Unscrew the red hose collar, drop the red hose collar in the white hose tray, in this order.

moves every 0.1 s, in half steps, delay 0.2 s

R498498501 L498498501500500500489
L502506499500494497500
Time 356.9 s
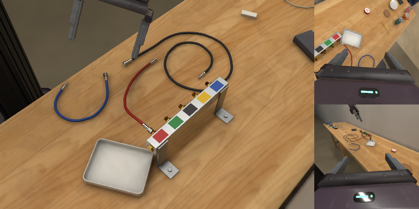C555 R350621330596524510513488402110e244551370 L480615361471579446405471509110e479487397

L508520494502486496465
R498500504 L514538486502474493500
L524556479504462486460
L529570472505452483460
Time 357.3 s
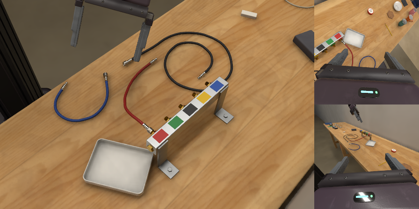C555 R350621330596524510513488402110e244551370 L482620359479580444403474498103e481490398

L535576470506448482460
L538576470506446482460
L539574472505444481470
L536568474506450482500
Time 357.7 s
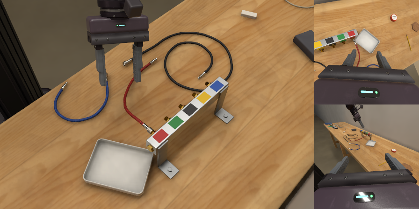C555 R350621330596524510513488402110e244551370 L489637352511583446409487461045e489504402

L531556478506456485500
L526542485503466488500
L518528491503476490500
L509514495502486496500
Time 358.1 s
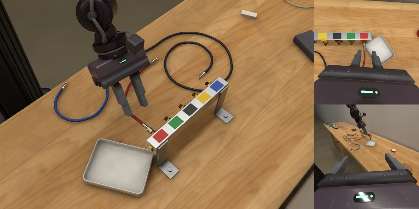C555 R350621330596524510513488402110e244551370 L497650347537582457426498433030e493522405

L502504499
hold
hold
hold
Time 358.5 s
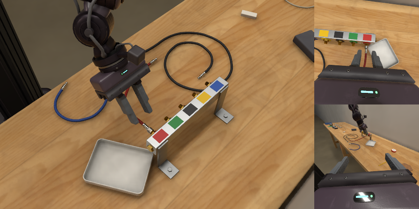C555 R350621330596524510513488402110e244551370 L498652346541582460430500429030e494526406

hold
L498498504
hold
L498496504
hold
L497498502
hold
L498500501
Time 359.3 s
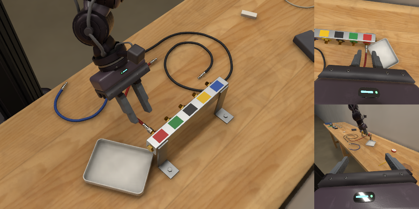C555 R350621330596524510513488402110e244551370 L498652347541582460430500429030e494526406

L502506499
L506512495
L511520491
L514526489
L511528488
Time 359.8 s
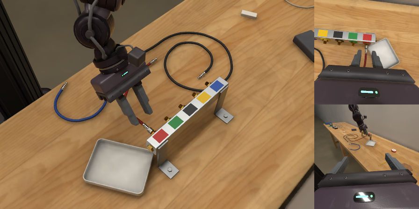C555 R350621330596524510513488402110e244551370 L499654345541582460430500429030e494530406

L510524490499500498470
L508516491
L503510495500500500500
hold
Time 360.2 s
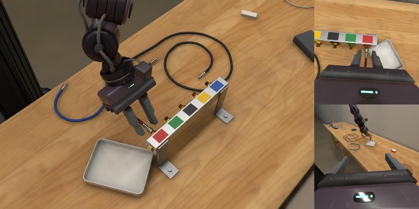C555 R350621330596524510513488402110e244551370 L502660343541582460430500429030e493537407

hold
L498498501
hold
hold
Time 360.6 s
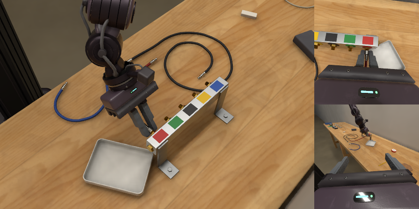C555 R350621330596524510513488402110e244551370 L503661342541582460430500429012e493538407

hold
L497498500489500512500
L496498498476500524500
L495498497458498541500
L495498497445498553500
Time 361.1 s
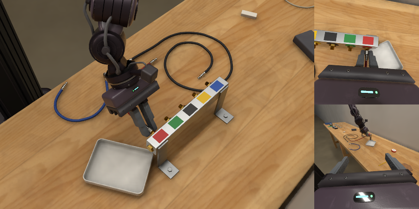C555 R350621330596524510514488402110e244551370 L503661342534581452430487429012e494536407

L495496494436498561500
L495494494433498563500
L495492494441500557500
L494492492449500551500e447630549
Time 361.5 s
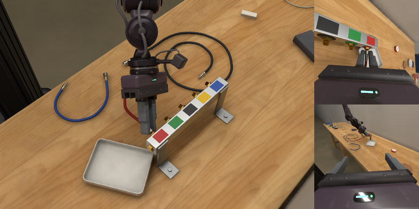C555 R350621330596524510513488402110e244551370 L502661341500558418450429450012e492547412

L495492494457498542500e435628544
L496492495465498533500
L498492497478498520518
L496494498
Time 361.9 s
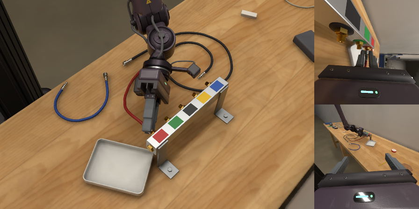C555 R350621330596524510513488402110e244551370 L501660341486526404478405478012e479574421

L496494498497498502500
hold
hold
hold
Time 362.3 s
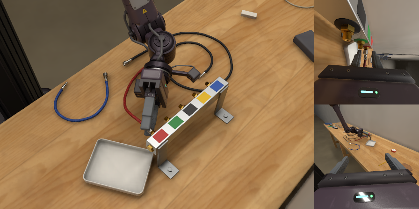C555 R349621330596524510513488402110e244551370 L501659341485521403482403482030e475578421

hold
hold
L500498500505500493500
L500500500516500482500
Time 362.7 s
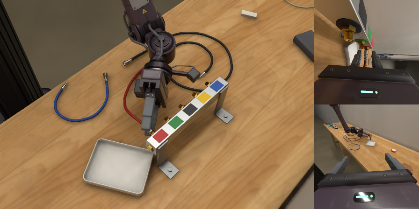C555 R350621330596524510514488402110e244551370 L501659341486521403482403482030e475578421

L498502501530500471500
L500504503543500461500
L501504507550500453500
L501504507558500444500
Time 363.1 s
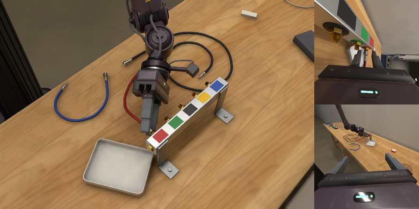C555 R350621330596524510513488402110e244551370 L502660340493543410463415462030e488559417

L499504506569500435500
L499502508573500432500
L499500508571500431500
L503498508567500434500
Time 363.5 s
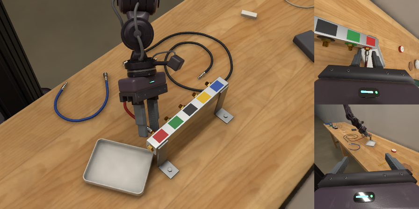C555 R350621330596524510513488402110e244551370 L502662342523578441434468432030e494536408

R500498503 L505496506567498437500
L505494503567498434500
L506494501569498430500
L500494500572498430470
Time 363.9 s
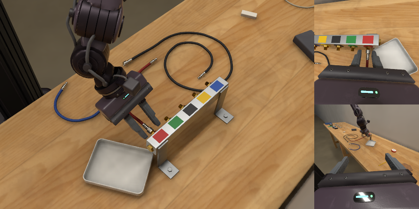C555 R350621330596524510513488402110e244551370 L504661344569571487438548437030e491552406

L494496499569498433500
L491496502561498442500
L491496502544498455500
L494494505528498470500
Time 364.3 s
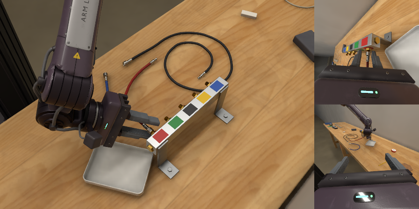C555 R350621329596524510513488402110e244551371 L505660343594532513472592474014e473580394

L494492505512498486500
L494494505499498498500
L494496505485498510500
L494498505467498526500
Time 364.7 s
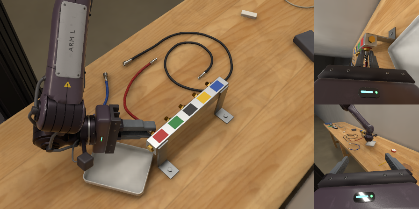C555 R350621330596524510513488402110e244551371 L505660343596524516479596481014e468584390

L494500502448498547500
L493500501433498561500
L493500501427496566500
L492500499427496568500
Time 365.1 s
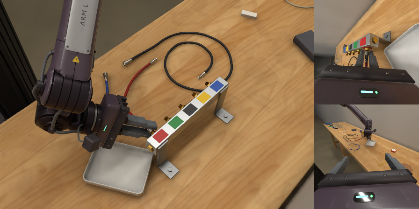C555 R350621330596524510513488402110e244551371 L504661343579561498447566447012e481571400

L492500499430498566500
L490498497431496565500
L490498497433498566500
L490496497431498567500
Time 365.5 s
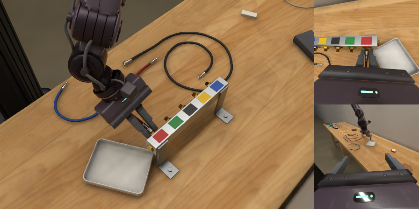C555 R350621330597524510514488402110e244551370 L503662342546581464430508429012e493540407

L492494496429498569500
L493490495428498573500
L495490497433498566500
L495488497441498557500
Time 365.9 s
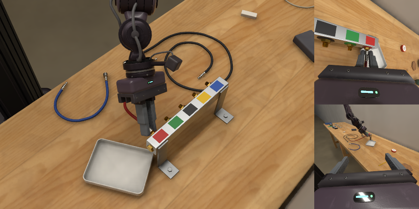C555 R350621330596524510513488402110e244551370 L502661341501559419449431449012e493544411

L495488497450498550500e440634550
L496488498459500538500e428622542
L497490502468498528518
L497492502484498515500
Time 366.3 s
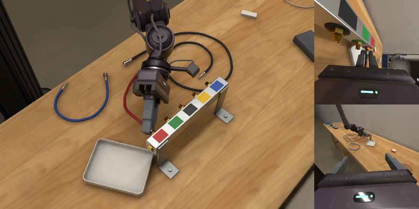C555 R350621330596524510514488402110e244551370 L501660340486529405475406475012e481571420

hold
hold
hold
hold
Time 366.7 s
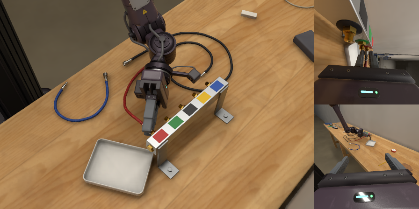C555 R350621330596524510513488402110e244551370 L501659340485521403482403482029e475578421

hold
hold
hold
L498498504
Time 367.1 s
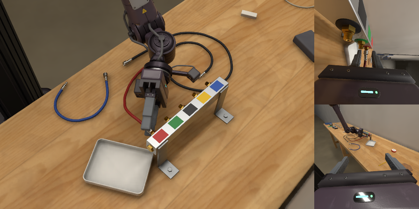C555 R350621330596524510513488402110e244551370 L501659340486521403482403481030e475578421

hold
hold
L498498501502500499500
L499498498511500488500
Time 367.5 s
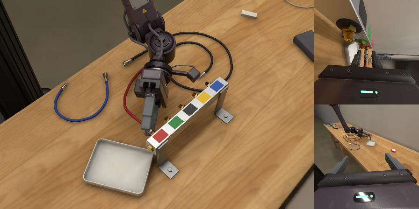C555 R350621330596524510513488402110e244551370 L501659341486521403482403481030e475578421

L500500500523500477500
L501502502535500464500
L501504504546500456500
L501504507557500447500
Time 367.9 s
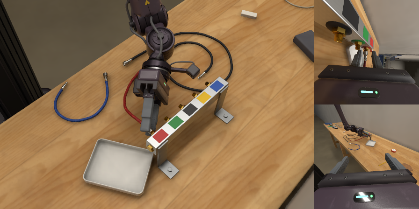C555 R350621330596524510513488402110e244551370 L501660340491539408467412466030e486562418

L499506508567498437500
L499504508571500431500
L499500508571500431500
L502498509570500434500
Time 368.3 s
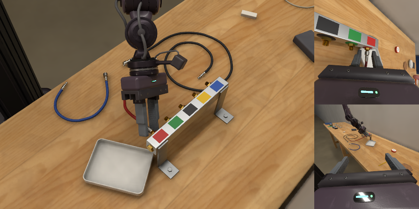C555 R350621330597524510513488402110e244551370 L502662342524578442434470432030e493537409

L504496505567500437500
L504496502566498435500
L507496502569498433500
L503494500572498430470
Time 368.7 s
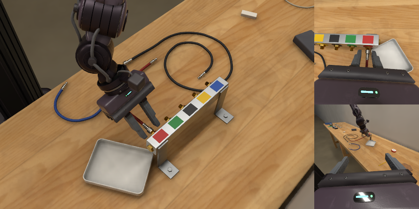C555 R350621330596524510514488402110e244551370 L504661344559577478434532432030e492549407

L497494500571498431500
L493494501564498436500
L491496502551498449500
L491498502534498465500
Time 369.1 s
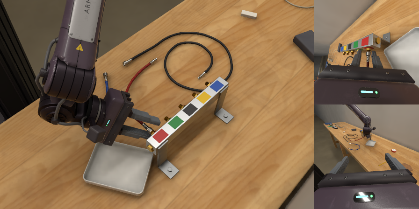C555 R350621330596524510513488402110e244551370 L505660344591540510466587466030e475579396

L494498502516498482500
hold
L498502504489500512500
L498504504474500525500
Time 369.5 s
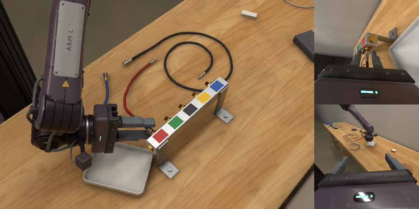C555 R350621330596524510513488402110e244551371 L504659343596522516481596481030e468584389

L500504503458500541500
L500502500441498554500
L500504500431498565500
L499504498427500568500
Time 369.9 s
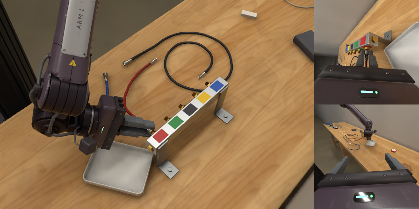C555 R350621330597524510514488402110e244551370 L504661343585553504455576454012e479574400

L497504500429498569500
L496502498434498565500
L493502498436498564500
L495500497434498565500
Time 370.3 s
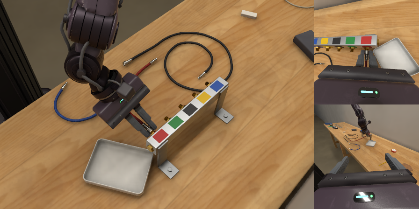C555 R349621330597524510513488402110e244551370 L503661342548581466430512430012e493541407

L493498495432498569500
L495496494429498572500
L495494494431498567500
L495492494441498557500
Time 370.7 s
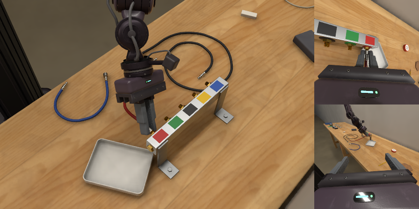C555 R350621330596524510513488402110e244551370 L502661342507566425443441442012e493542410

L495492494449498548500
L496492495458500541500
L496492495466500532518
L496494498479498519500
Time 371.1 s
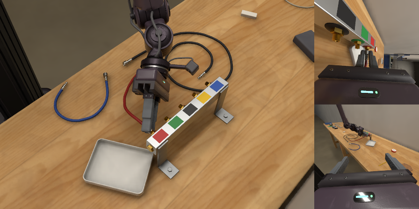C555 R350621330596524510514488402110e244551370 L501660341487531406473407473012e482569419

hold
hold
hold
hold
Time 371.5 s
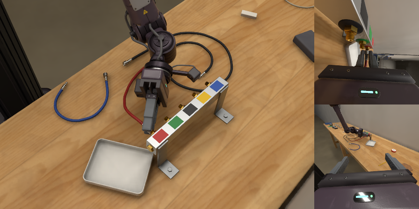C555 R350621330596524510513488402110e244551370 L501660341485521403482403481022e475579420

hold
hold
hold
L500498500507500492500
L500498500518500481500
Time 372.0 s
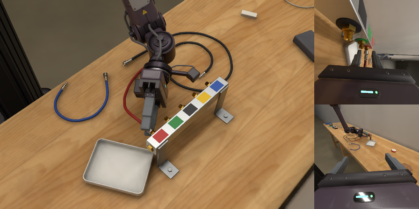C555 R350621330596524510513488402110e244551370 L501660341486521403482404481030e475579419

L501500502534500468500
L498504504545500460500
L499504506550500453500
L499504506559500443500
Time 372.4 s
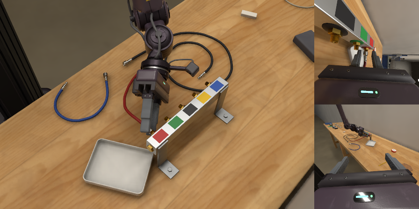C555 R350621330596524510514488402110e244551370 L502660341496550413458420457030e489557415

L501504507569500433500
L500502510573500432500
L499500508572500433500
L502498506569500435500
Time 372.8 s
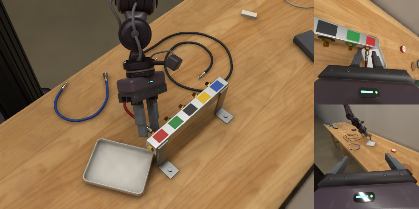C555 R350621330597524510513488402110e244551370 L502662342525578443433471431030e494536408

L504496505567500437500
L505494503567498434500e464644487
L504494502569498430500
L501496507571498431470
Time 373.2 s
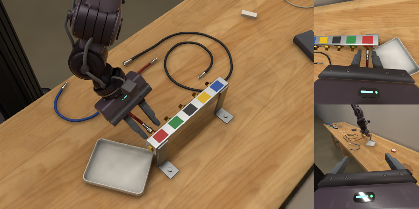C555 R350621330596524510513488402110e244551370 L504661343565574484436542436030e490553406

L496496501567498434500
L491498502556496442500
L491496502540498458500
L494498502524498476500
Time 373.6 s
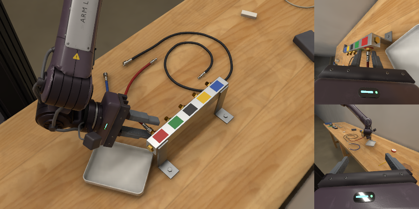C555 R350621330596524510513488402110e244551370 L505660344593534513471591470027e473581394

L498496504
L498496504494500502500
L498498504481500515500
L498500504465498533500
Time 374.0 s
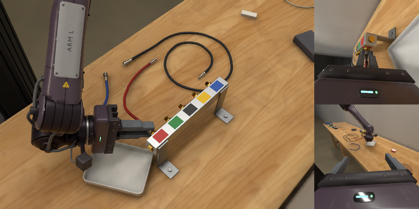C555 R350621330596524510513488402110e244551371 L504660343596525515479596479012e468583390

L498502504447498549500e568440566
L498504504433498561500
L497504502428498567500
L496504501429498569500
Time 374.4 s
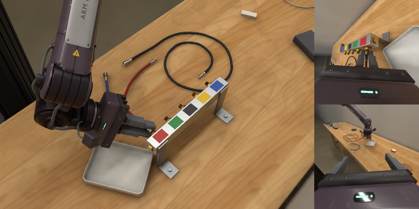C555 R350621330597524510513488402110e244551371 L504661343580560499449568448012e483569403

L493504501433498566500
L493502501434498565500
L492502499435496567500
L492500499434498568500
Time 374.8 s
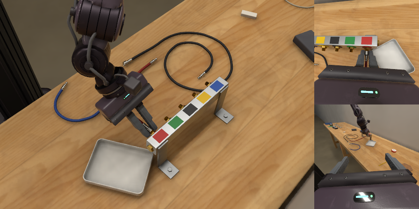C555 R350621330597524510514488402110e244551370 L503661342542581460429501429012e493538408

L492498496431498570500
L492496496429498572500
L492494496436498564500
L493492495445498553500
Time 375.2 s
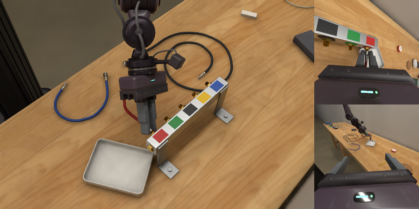C555 R350621330596524510513488402110e244551370 L502661341502560420448433448012e492546412

L495492497454500544518
L495492497462500535500
L494492499476498524500
L494494499489498512500
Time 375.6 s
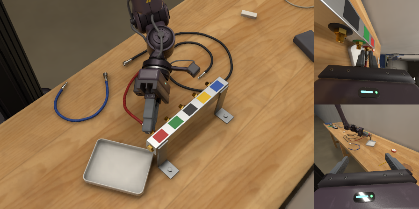C555 R350621330596524510513488402110e244551370 L501660341486526404477405477012e479574421

hold
L497500505500500500500
hold
L500500503
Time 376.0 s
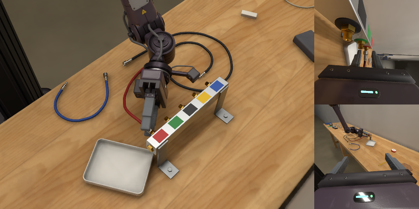C555 R350621330596524510513488402110e244551370 L501659341486521403482403482030e475579421

hold
hold
hold
L498498501511500488500
L500500500524500476500
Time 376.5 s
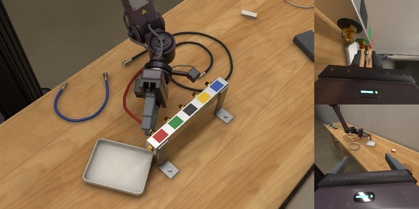C555 R350621330596524510514488402110e244551370 L501660341486521403482403482030e475579421

L500502503537500463500
L499504506546500456500
L499504506556500448500
L499504506566500438500
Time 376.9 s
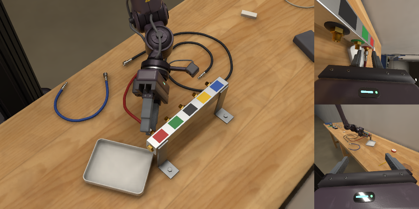C555 R350621330596524510513488402110e244551370 L501660340493543410462415462030e489555416

L499504508572500433500
L499500508572500433500
L502498509569500433500
L505496506566500435500
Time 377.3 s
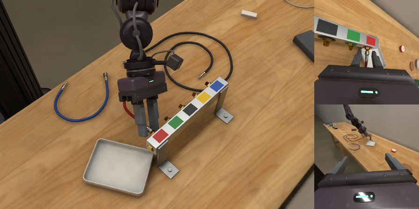C555 R350621330597524510513488402110e244551370 L502662342523578442434469432030e494536408

L504496505566498438500
L506496501567498434500
L503494500569498430470
L498494501571498431500
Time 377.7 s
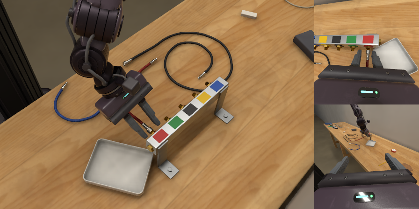C555 R350621330596524510514488402110e244551370 L504661344564575482436539434030e489556405

L493496501567498437500
L491498502550498450500
L492496503533498464500
L494492505517498479500
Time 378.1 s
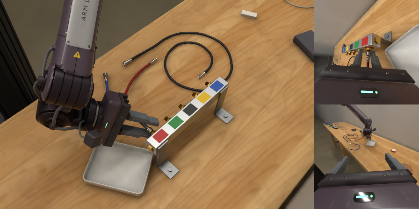C555 R350621329596524510513488402110e244551371 L504660343592537512468590470014e472581393

L495494504502498493500
L495496504489500509500
L494498502475500523500
L494500502457500539500
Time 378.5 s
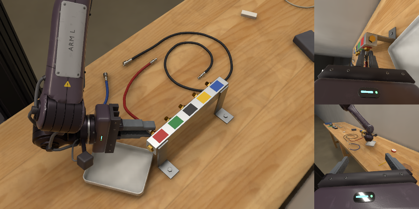C555 R350621330596524510513488402110e244550371 L504660344595527515477595477012e469583391

L494500502441500554500
L493500501431498565500e586382560
L493500501428496570500
L490500500431496567500
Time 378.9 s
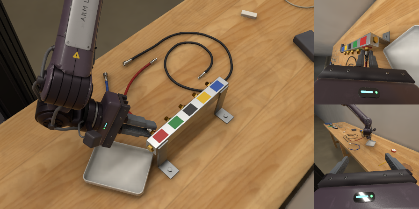C555 R350621330596524510513488402110e244551371 L504661343581559500449569449012e485565403

L490498500434496562500
L490498500434496562500
L489496499433498566500
L490494497432498569500
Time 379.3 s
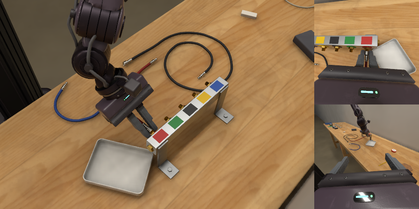C555 R350621330596524510513488402110e244551370 L503662342543582461430503429012e493537408

L492492496429498572500
L493490498431498567500
L493488498439498558500
L493488498447498549500e443634553
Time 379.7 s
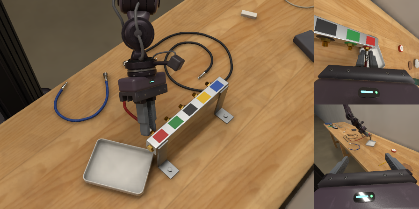C555 R350621330596524510513488402110e244551371 L502661341503562421447434447012e491549413

L496488501455498540500e431626542
L497490502466498532518e428610519
L495492504481500518500
hold
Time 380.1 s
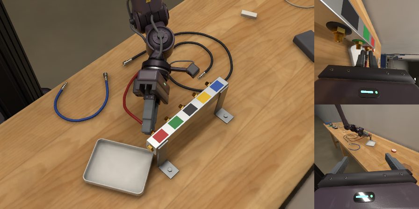C555 R350621330596524510513488402110e244551371 L501660340486527405477406476012e478575421

hold
hold
L497498505500498500500
hold
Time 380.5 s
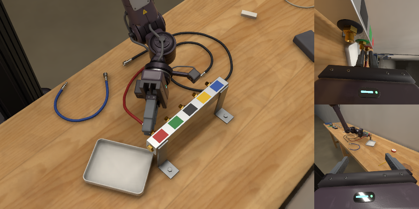C555 R350621330596524510514488402110e244551370 L501659341485521403481403482030e475578421

hold
hold
L500498500508500491500
L501500502521500478500
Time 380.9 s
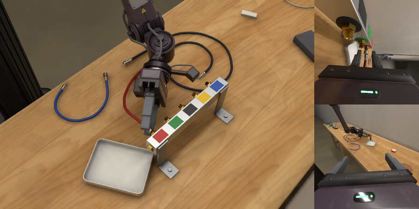C555 R350621330596524510513488402110e244551370 L501660341486521403482403481030e475578421

L500502503535500467500
L499504506545500457500
L499504506553500451500
L499504506564500439500
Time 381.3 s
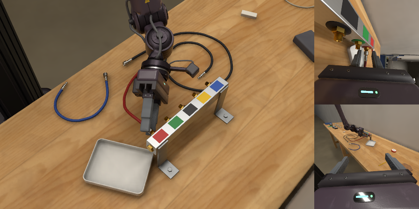C555 R350621330596524510513488402110e244551370 L501660340492542409464414464030e489556416

L501502507572500433500
L500502510572500433500
L502500509570500434500
L503496508566500435500
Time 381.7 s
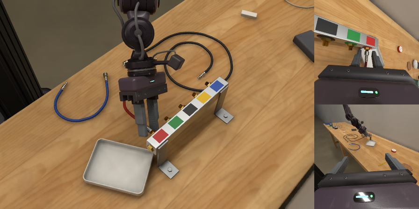C555 R350621330596524510513488402110e244551370 L502662342522577440435466433030e494536408

L504494505564500436500
L504496502567498434500
L504494499572498430470
L500494500571498431500
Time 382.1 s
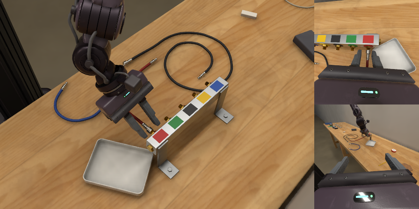C555 R350621330596524510514488402110e244551370 L504661344567573485437545436030e490555406

L494496502566498435500
L490496503555498447500
L491496502537498463500
L497492502518498478500
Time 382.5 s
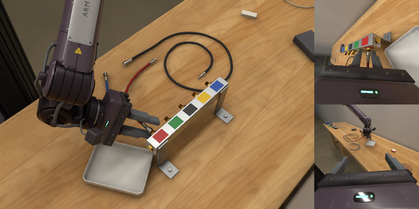C555 R350621329596524510513488402110e244551371 L504660344592539511467589468015e472581394

hold
L497496502491498505500
L497496502478498517500
L497500502462498535500
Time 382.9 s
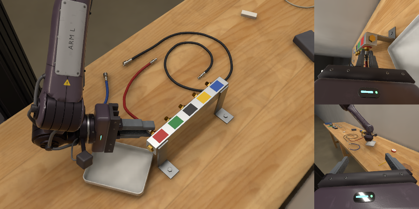C555 R350621330596524510514488402110e244551371 L504660344596525515478595479012e469583391

L497500502446498551500
L496502501433498561500
L494502499427498566500
L493502501428498567500
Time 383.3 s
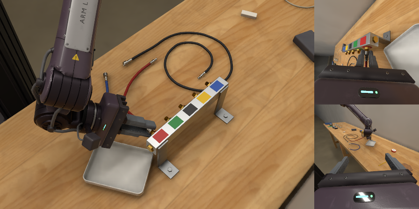C555 R350621330596524510513488402110e244551371 L504661343582557502451572451012e484567402

L493500501434498565500
L492498499436498564500
L492498499434498565500
L492496496433498566500
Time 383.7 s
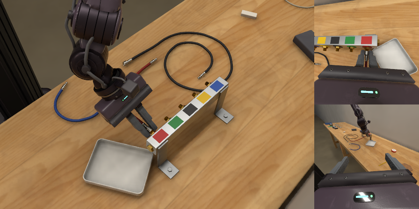C555 R350621330597524510513488402110e244551370 L503662342539582458429497429012e493538407

L492494496429496569500
L495492497429498569500
L495490497437500562500
L495488497445500553518e446636551
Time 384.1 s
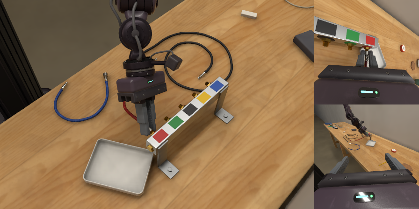C555 R350621330596524510513488402110e244551370 L502661341505563423446437445012e492547412

L496490498455498543500e432628543
L497490500466498532500
L496492501479498519500
hold
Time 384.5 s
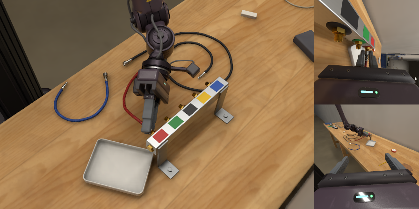C555 R350621330596524510513488402110e244551371 L501660341486525404479405478012e478575421

hold
L499502506
hold
hold
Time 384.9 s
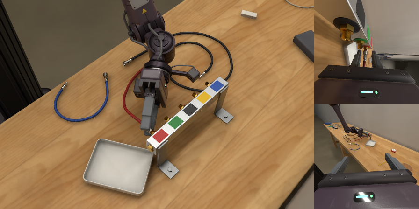C555 R350621330596524510513488402110e244551370 L501659341486521403482403481030e475578421

hold
hold
L498498501511500488500
L500500500524500476500
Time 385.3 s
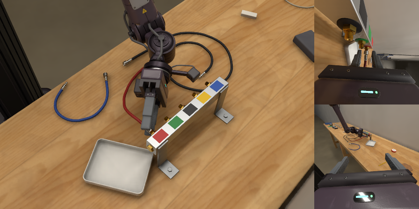C555 R350621330596524510514488402110e244551370 L501659341486521403482403481030e475578421

L501502502535500464500
L499504506546500456500
L499504506555500447500
L499506506566500438500
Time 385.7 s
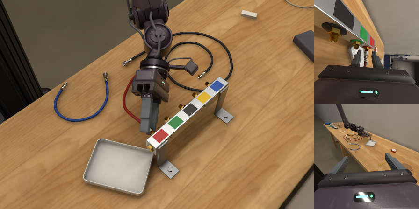C555 R350621330596524510513488402110e244551370 L502660341495548412459419458030e489555416

L501504507572500433500
L500500510572500433500
L501498507569500435500
L504496505567500434500
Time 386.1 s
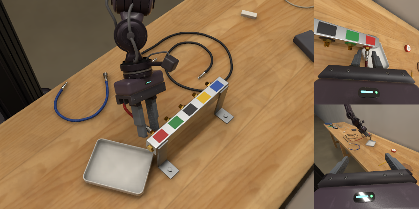C555 R350621330597524510513488402110e244551370 L502662343534581452431487429030e494536408

L504496505567498434500
L505494503569498433500
L503494500572498430470
L497494500569498433500
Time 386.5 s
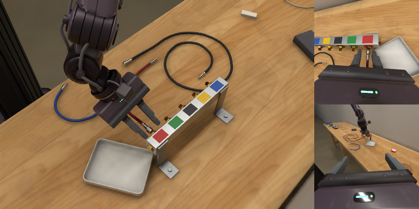C555 R350621330596524510514488402110e244551370 L504661344569571488439549438030e489557406

L493496501563498438500
L492496503548498452500
L491498502532498467500
L497494505515498480500
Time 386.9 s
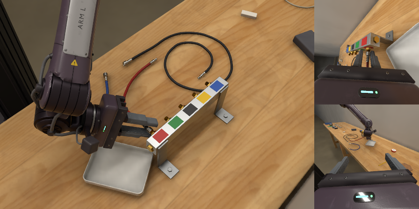C555 R350621329596524510513488402110e244551371 L504660344593533513471592473012e472581393

L495494504502498496500
L495496504487498510500
L495498504473498524500
L495500504455498540500
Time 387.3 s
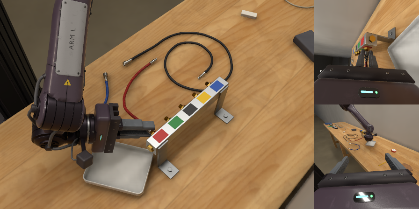C555 R350621330596524510514488402110e244551371 L504660344595529515475594476012e470583391

L497502502439498556500
L496502501430498563500
L494502502428498567500
L493502501431498567500
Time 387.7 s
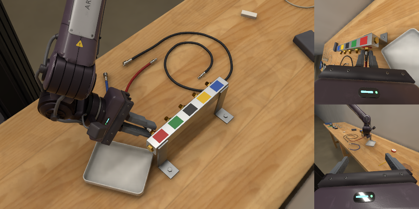C555 R350621330597524510513488402110e244551371 L504661343575566494443559443012e486563403

L490500500434496565500
L490500500436496564500
L490498500435498567500
L490496497432498569500
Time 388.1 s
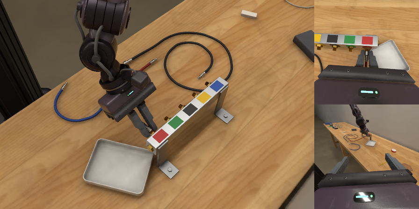C555 R350621330596524510514488402110e244551370 L503661342536581454430491429012e493537407

L492494496429498572500
L493492498433498566500
L492490496441498557500e460626552
L493490498450500550500e442632556
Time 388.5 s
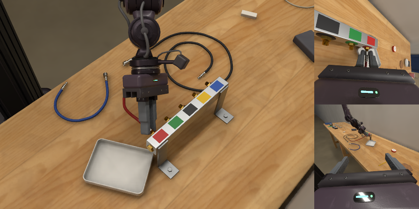C555 R350621330596524510513488402110e244551370 L501661341496551414456422456012e491549413

L494490499458500541500
L496490501468498530518
L494492502482498516500
hold
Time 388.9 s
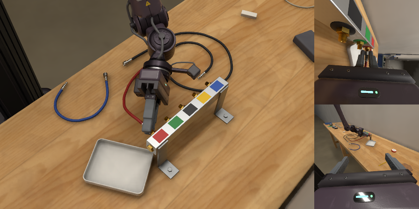C555 R350621330596524510513488402110e244551371 L501660341486524404480404479012e478576421

L495496504
hold
hold
hold
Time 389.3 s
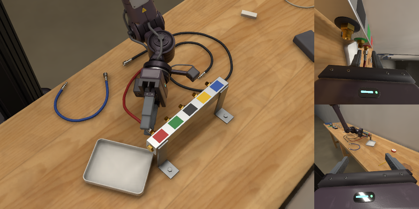C555 R350621330596524510513488402110e244551370 L501659341486522403482404481030e476578421

hold
L498498501
L498498501510500490500
L500500500521500478500
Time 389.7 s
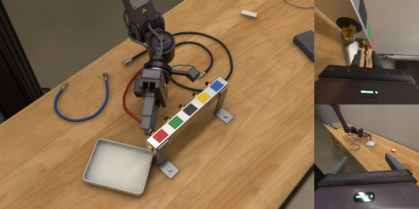C555 R350621330596524510514488402110e244551370 L501660341486522403482404481030e476578421

L501502502534500465500
L501504504545500457500
L501504507556500448500
L498506507566500438500
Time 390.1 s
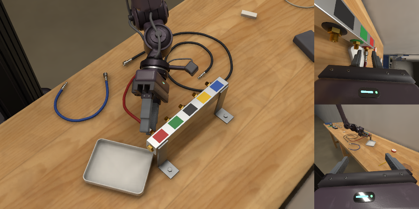C555 R350621330596524510513488402110e244551370 L502660340495547412460418459030e489556416

L499504508572500433500
L499500508570500434500
L502498509567500434500
L505498506567500434500
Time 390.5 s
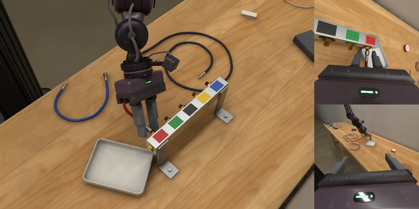C555 R350621330597524510513488402110e244551370 L502662342527579446432476431030e494536408

L505496503567498434500
L505494503569498433500
L503494500572498430470
L497494500571498431500
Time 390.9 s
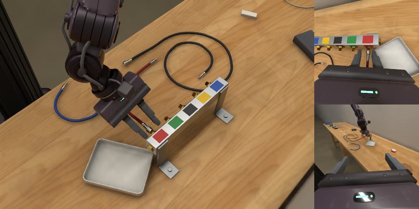C555 R350621330596524510514488402110e244551370 L504661344568572487438547437030e489556406

L493496501564498436500
L491496502550498450500
L491496502534498465500
L495498504516498482500
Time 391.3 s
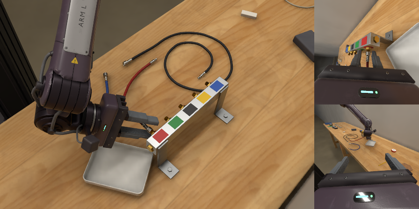C555 R350621329596524510513488402110e244551371 L504660344593533513471592472017e472581394

hold
L498498504489498509500
L498498504475498523500
L498502504457500539500
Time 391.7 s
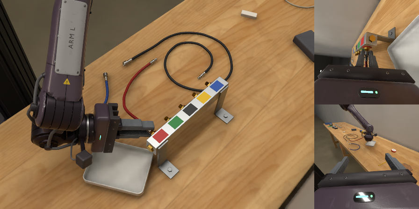C555 R350621330596524510513488402110e244551371 L504660344594531514473593474012e470583391

L497502502443498553500
L497502502433498563500
L496504501427498568500
L493504501429496569500
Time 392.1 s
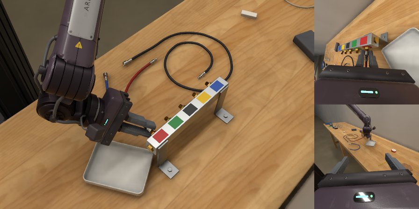C555 R350621330597524510514488402110e244551371 L503661343571569490440553440012e485564403

L493502501433496566500
L492502499434498565500
L492500499434498568500
L492498496432498569500
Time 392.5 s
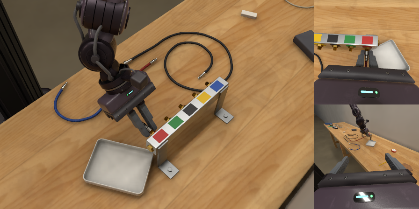C555 R350621330597524510514488402110e244551370 L502661342536581454430492429012e493537408

L493496495429498572500
L493494495433498566500
L495492497441498557500
L493490495449500551518e440636550
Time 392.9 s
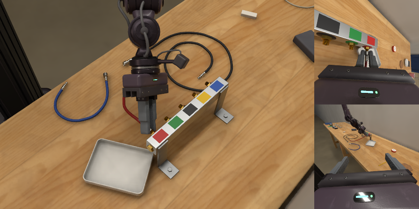C555 R350621330596524510513488402110e244551370 L502661341499555417452427452012e491549413

L495490497458500541500
L496492498470498529500
L496496501484498515500
hold
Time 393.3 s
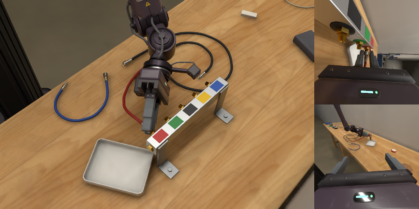C555 R350621330596524510513488402110e244551370 L501659340486523404479404480030e477576421

hold
hold
hold
L498500504
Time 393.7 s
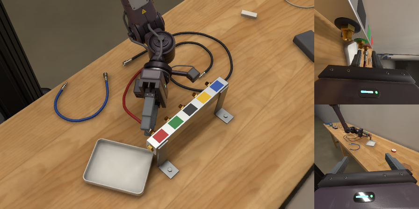C555 R350621330596524510513488402110e244551370 L501659341486521403482403482030e475578421

hold
hold
hold
L500498500511500488500
L500500500524500476500
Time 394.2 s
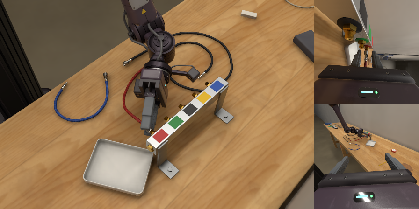C555 R350621330596524510513488402110e244551370 L501660341486521403482403482030e475579421

L500502503537500466500
L498504504545500457500
L501502504555500447500
L499504506566498438500
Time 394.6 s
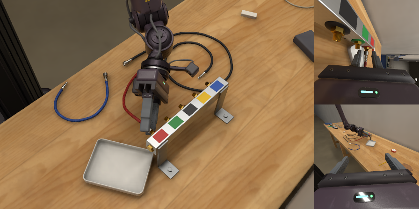C555 R350621330596524510513488402110e244551370 L501660341493543410463415462030e489555416

L499504508572500433500
L500502510572500433500
L502498509569500435500
L502496506567500437500
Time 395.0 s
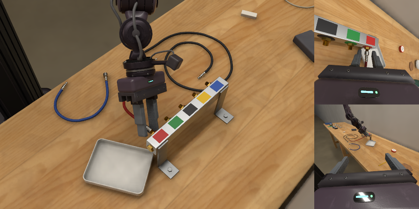C555 R350621330597524510513488402110e244551370 L502662342523578441434469432030e494536408

L505496503567498434500
L506496501569498430500
L503494500572498430470
L497494500569498433500
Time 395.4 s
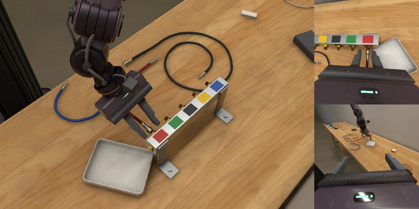C555 R350621330596524510514488402110e244551370 L504661344564575483436540434030e489557405

L491496502563498438500
L491496502548498452500
L497492505532498467500
L495494504515498483500
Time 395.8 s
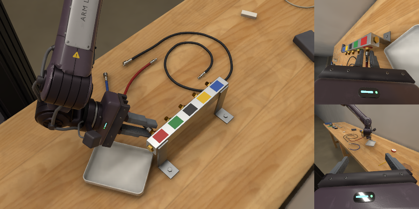C555 R350621329596524510513488402110e244551371 L504660344592537512468590469012e472581393

L495494504502498496500
L495496504487498510500
L495498504473498524500
L495500504455498540500
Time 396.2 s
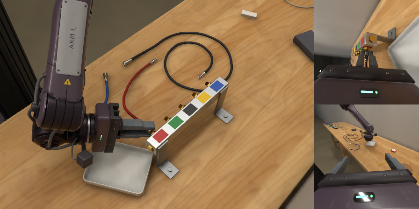C555 R350621330596524510513488402110e244550371 L504660344595527515476594477012e470582392

L494502502441498554500
L494502502431498565500e583376557
L493502501428496567500
L491502502431496567500
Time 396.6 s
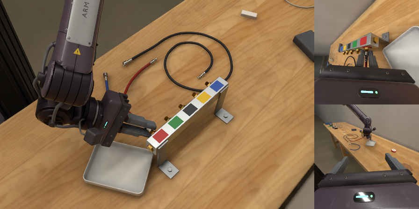C555 R350621330596524510514488402110e244551371 L504661343579561498447566447012e486563403

L490500500433498566500
L490500500433498566500
L490498500434496568500
L490496497432498569500
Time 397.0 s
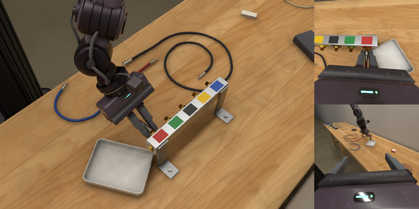C555 R350621330597524510514488402110e244551370 L503662342535581453430489430012e493537408

L492494496429498572500
L493492498433498566500
L492490496442500556500
L493490498452500549500e442630549
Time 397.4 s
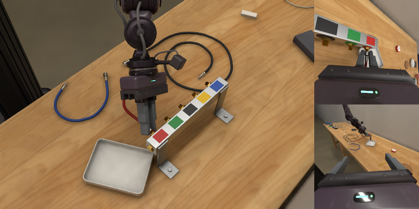C555 R350621330596524510513488402110e244551370 L502661341501559419449431449012e491551414

L494490499460498539500
L496492501470498529518
L495494504484498515500
L495494504
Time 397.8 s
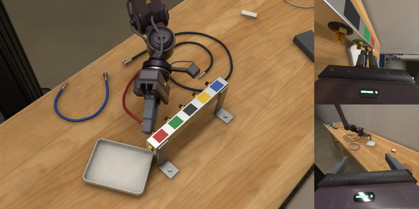C555 R350621330596524510514488402110e244551370 L501660341486526404478405477012e477576421

hold
hold
hold
hold
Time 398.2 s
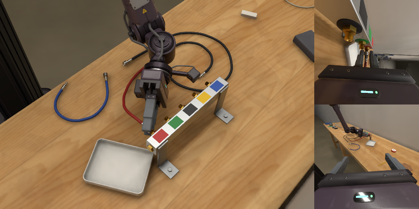C555 R350621330596524510514488402110e244551370 L501659341486521403482403481030e476578422

hold
L498500501500500497500
L498498501510500490500
L500498500523500477500
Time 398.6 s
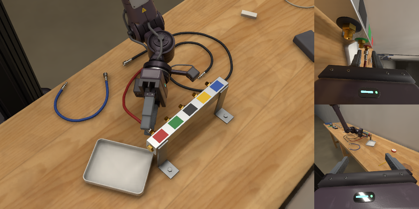C555 R350621330596524510514488402110e244551370 L501660341486522403482404481030e476578421

L501502502535500464500
L499506506546500456500
L501506507556500448500
L499504506567500439500
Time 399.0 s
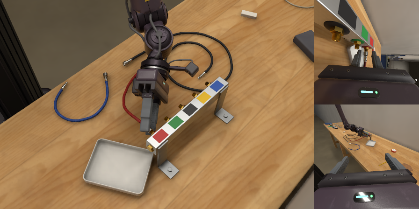C555 R350621330596524510513488402110e244551370 L501660340493543410463415463030e489555416

L498502507572500433500
L500500510569500433500
L502500509569500435500
L505498506569500435500
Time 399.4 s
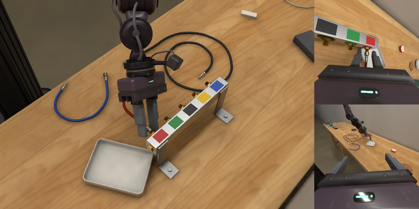C555 R350621330597524510513488402110e244551370 L502662342523577441434468432030e494536408

L505494503567498434500
L505494503569498433500
L503494500571498431470
L497494500569498433500
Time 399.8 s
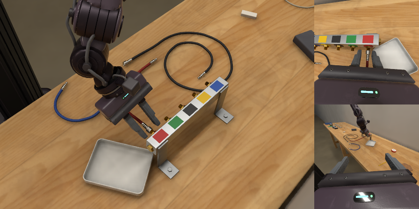C555 R350621330596524510514488402110e244551370 L504661344564575483436540434030e489557406

L493496501563498438500
L491498502548498452500
L491498502532498467500
L495498504515498483500
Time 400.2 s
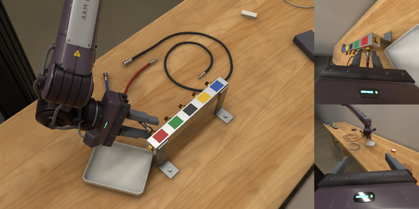C555 R350621330596524510513488402110e244551371 L504660344592537512468589468027e472581394

L498496504502500496500
L498498504487500510500
L497500502473498524500
L498502504457498542500
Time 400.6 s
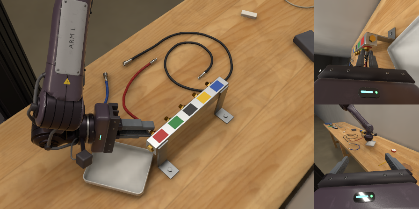C555 R350621330596524510513488402110e244551371 L504660344595527515477595477012e470582392

L497502502439500556500
L497504502431498565500
L496504501429498569500
L493504501431498567500
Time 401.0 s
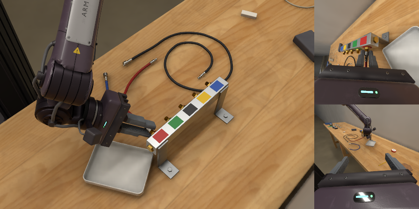C555 R350621330597524510514488402110e244551371 L503661343575566494443559442012e486563403

L493502501433496566500
L492502499434496568500
L492500499435498567500
L492498496431498567500
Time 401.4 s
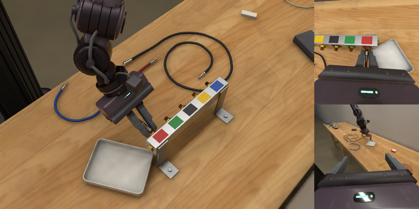C555 R350621330597524510514488402110e244551370 L503661342540581458430498429012e494536408

L492496496429498572500
L493492495433500566500
L495492497442500556500
L495490497450498550518e439634551
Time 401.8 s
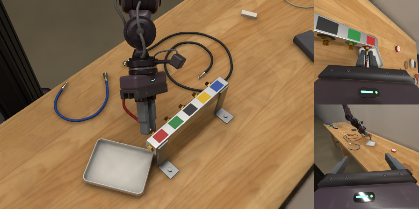C555 R350621330596524510513488402110e244551370 L502661341501559419449431449012e491550413

L495492497460498539500
L494492499471498528500
L496494501486500514500
hold
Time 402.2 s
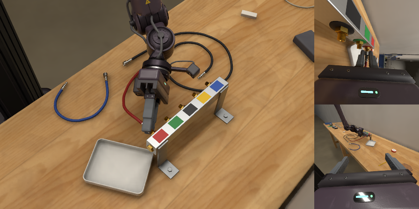C555 R350621330596524510513488402110e244551370 L501660341486525404478405478020e477576421

L500500503
hold
hold
hold
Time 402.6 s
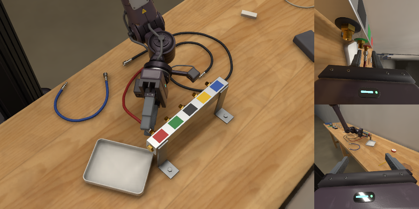C555 R350621330596524510513488402110e244551370 L501659341485521403482403482030e475578421

hold
L497498500511500488500
L500500500526500475500
L501502502539498462500
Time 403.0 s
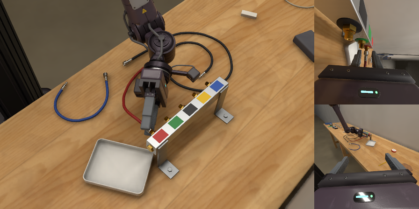C555 R350621330596524510514488402110e244551370 L501660341486525404479405478030e478575421

L499506506548498454500
L499506506556500445500
L501506507569500435500
L501504507577500429500
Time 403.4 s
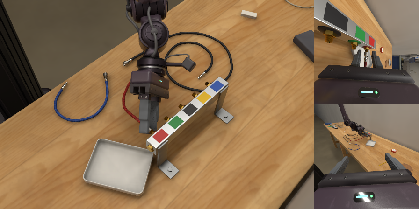C555 R350621330596524510514488402110e244551370 L502661341502559419450431448030e492547413

L500500510575500430500
L503498508569500435500
L505498506566500435500
L505496503566500435500
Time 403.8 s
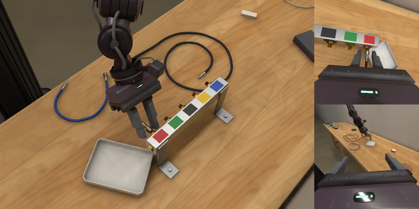C555 R350621330596524510514488402110e244551370 L503662343546581465430509429030e493538408

L507494502567498434500
L504494502572498430500
L498496501574498429470
L494496502572498430500
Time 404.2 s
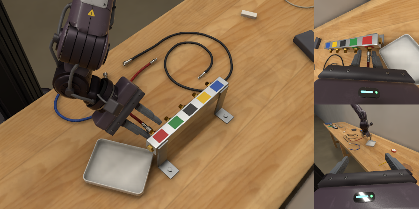C555 R350621330596524510513488402110e244551370 L505661344584555503453574453030e484567402

L491494502563498438500
L491494502544498452500
L494492502525498470500
L494494502510498487500
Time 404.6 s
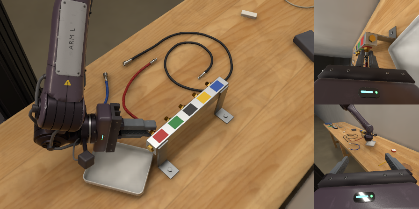C555 R350621329596524510513488402110e244551371 L505660344597515517487598488012e465585386

L494496502494498502500
L494498502480500516500
L494502502464500531500
L494504502446498551500
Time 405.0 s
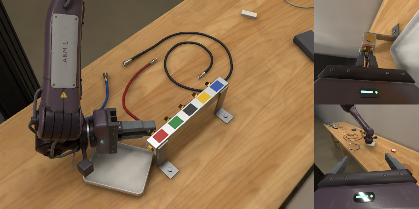C555 R350621330596524510513488402110e244551371 L505660344597516517486598487012e466585387

L494504499431498565500
L493504498427498568500e593386569
L492502499427498568500
L490500497430498566500
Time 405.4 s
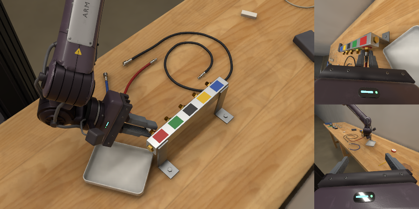C555 R350621330596524510514488402110e244551371 L504662343578562498446565446012e484567402

L489500499433496566500
L489498499434496565500
L489496499434498565500
L489494499431498567500
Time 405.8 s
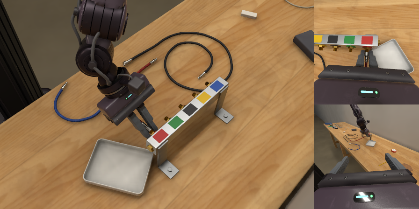C555 R350621330596524510514488402110e244551370 L503662342534581453430489429012e493538408

L489492496425498572500
L489488499428498570500
L490488500439498558500
L493488501447498549500
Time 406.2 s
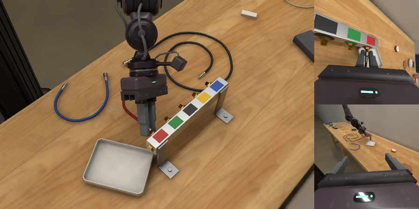C555 R350621330596524510513488402110e244551370 L501661341500558418451429450012e492548413

L494488502455500540500
L494490502464500531500
L494494505478500520500
hold
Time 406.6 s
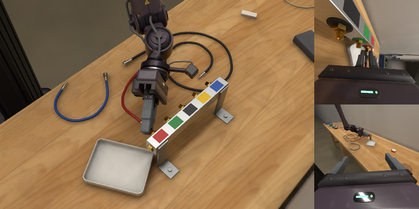C555 R350621330596524510514488402110e244551370 L500660341486525404479405478012e479574420

hold
hold
L497498502503502495500
L492498506510504490500
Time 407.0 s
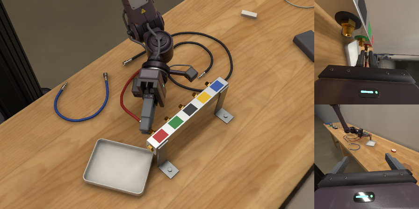C555 R350621330596524510513488402110e244551370 L500660341486522403482403481012e476578420

L482498506520504484500
L474498505529506479500
L466502499536510471500
L463506491541512468500
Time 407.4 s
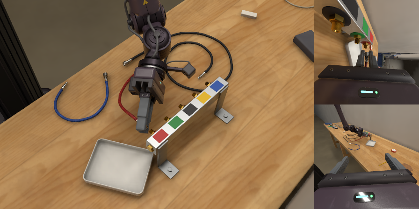C555 R350621330596524510514488402110e244551370 L496660341486540409467412466012e486563418

L463506486544512465500
L465508482547512466500
L468512479547512466500
L473512478544512465500
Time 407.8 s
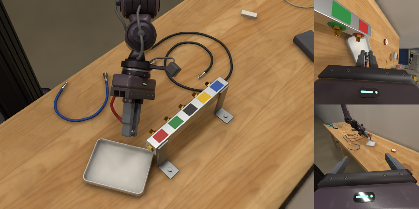C555 R350621330596524510513488402110e244551370 L489662338493567426446435447012e493542410

L477516477544512465500
L481520476544510465500
L489522480541510468500
L493522485537508473500
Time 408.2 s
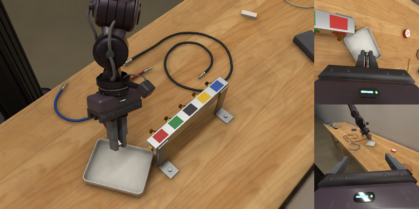C555 R350621330596524510513488402110e244551370 L484666332511589455426477437012e493542407

L498518491528506480500
L500514497519504485500
L500508500509502493500
L498500501
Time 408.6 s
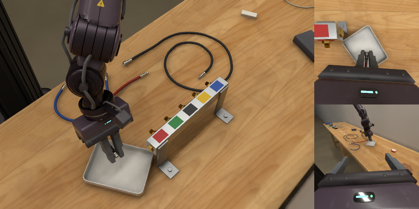C555 R350621330596524510513488402110e244551370 L484670330522593471422499438012e490553403

hold
hold
L502516499
L505530493
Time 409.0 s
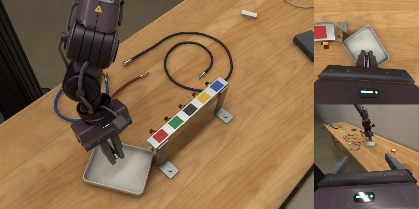C555 R350621330596524510513488402110e244551371 L484670330522593472421500438012e490554403

L505532491
L505524493
L503512498
hold
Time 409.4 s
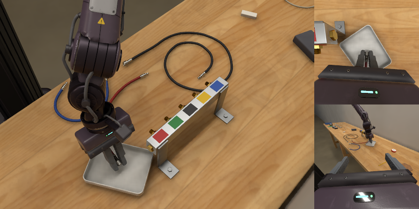C555 R350621330596524510513488402110e244551370 L486677328522593472421500438012e488559402

hold
hold
L500498503500500500522
hold
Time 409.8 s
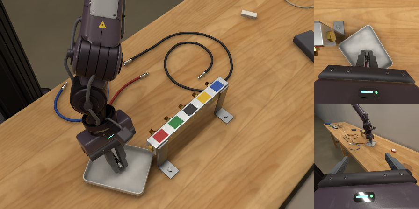C555 R350621330596524510514488402110e244551370 L486677328522593472421500438012e487560402

hold
L497498502
hold
hold
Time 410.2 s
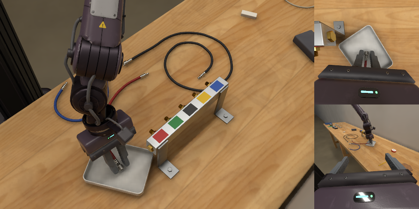C555 R350621330596524510513488402110e244551370 L486677328522593472421500438034e487560402

hold
hold
hold
hold
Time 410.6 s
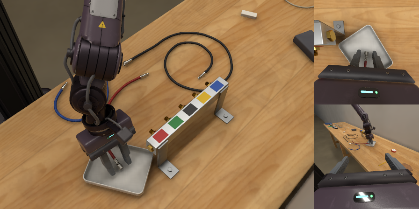C555 R350621330596524510513488402110e244551370 L486677328522593472421500438034e487560402

L498496501
L497488505
L496476508499500498522
L492462512
L487446516500500500540
L485430520500500500540
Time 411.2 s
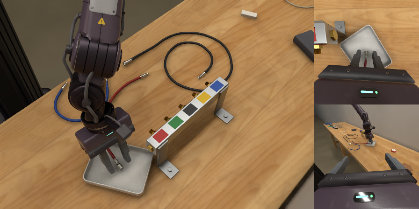C555 R350621330596524510513488402110e244551370 L485674329522593471421500438034e489556403

L483420521500500500540
L485418520500500500540
L488424517500500500540
L492440512501500502529
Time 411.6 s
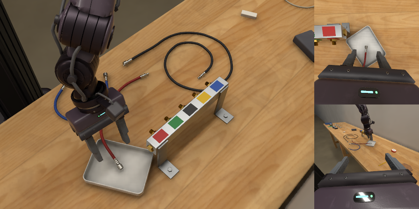C555 R350621330596524510514488402110e244551370 L482658333522593471421500438074e493541405

L495458507
L498478504
hold
hold
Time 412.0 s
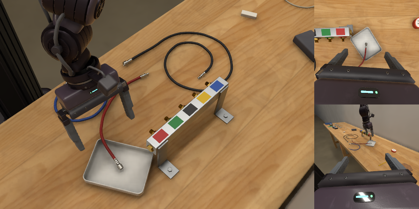C555 R350621330597524510513488402110e244551370 L480647335522593472421500438110e494532406

hold
hold
hold
hold
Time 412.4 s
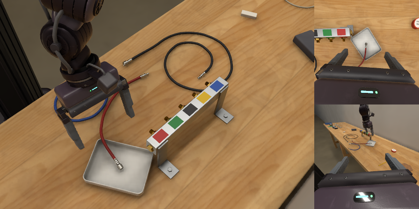C555 R350621330596524510513488402110e244551370 L481646335522593472421500438110e494532406

hold
hold
hold
hold
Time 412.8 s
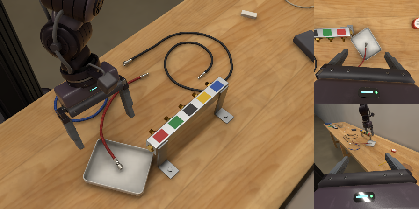C555 R350621330596524510513488402110e244551370 L481647335522593472421500438110e494532406

done
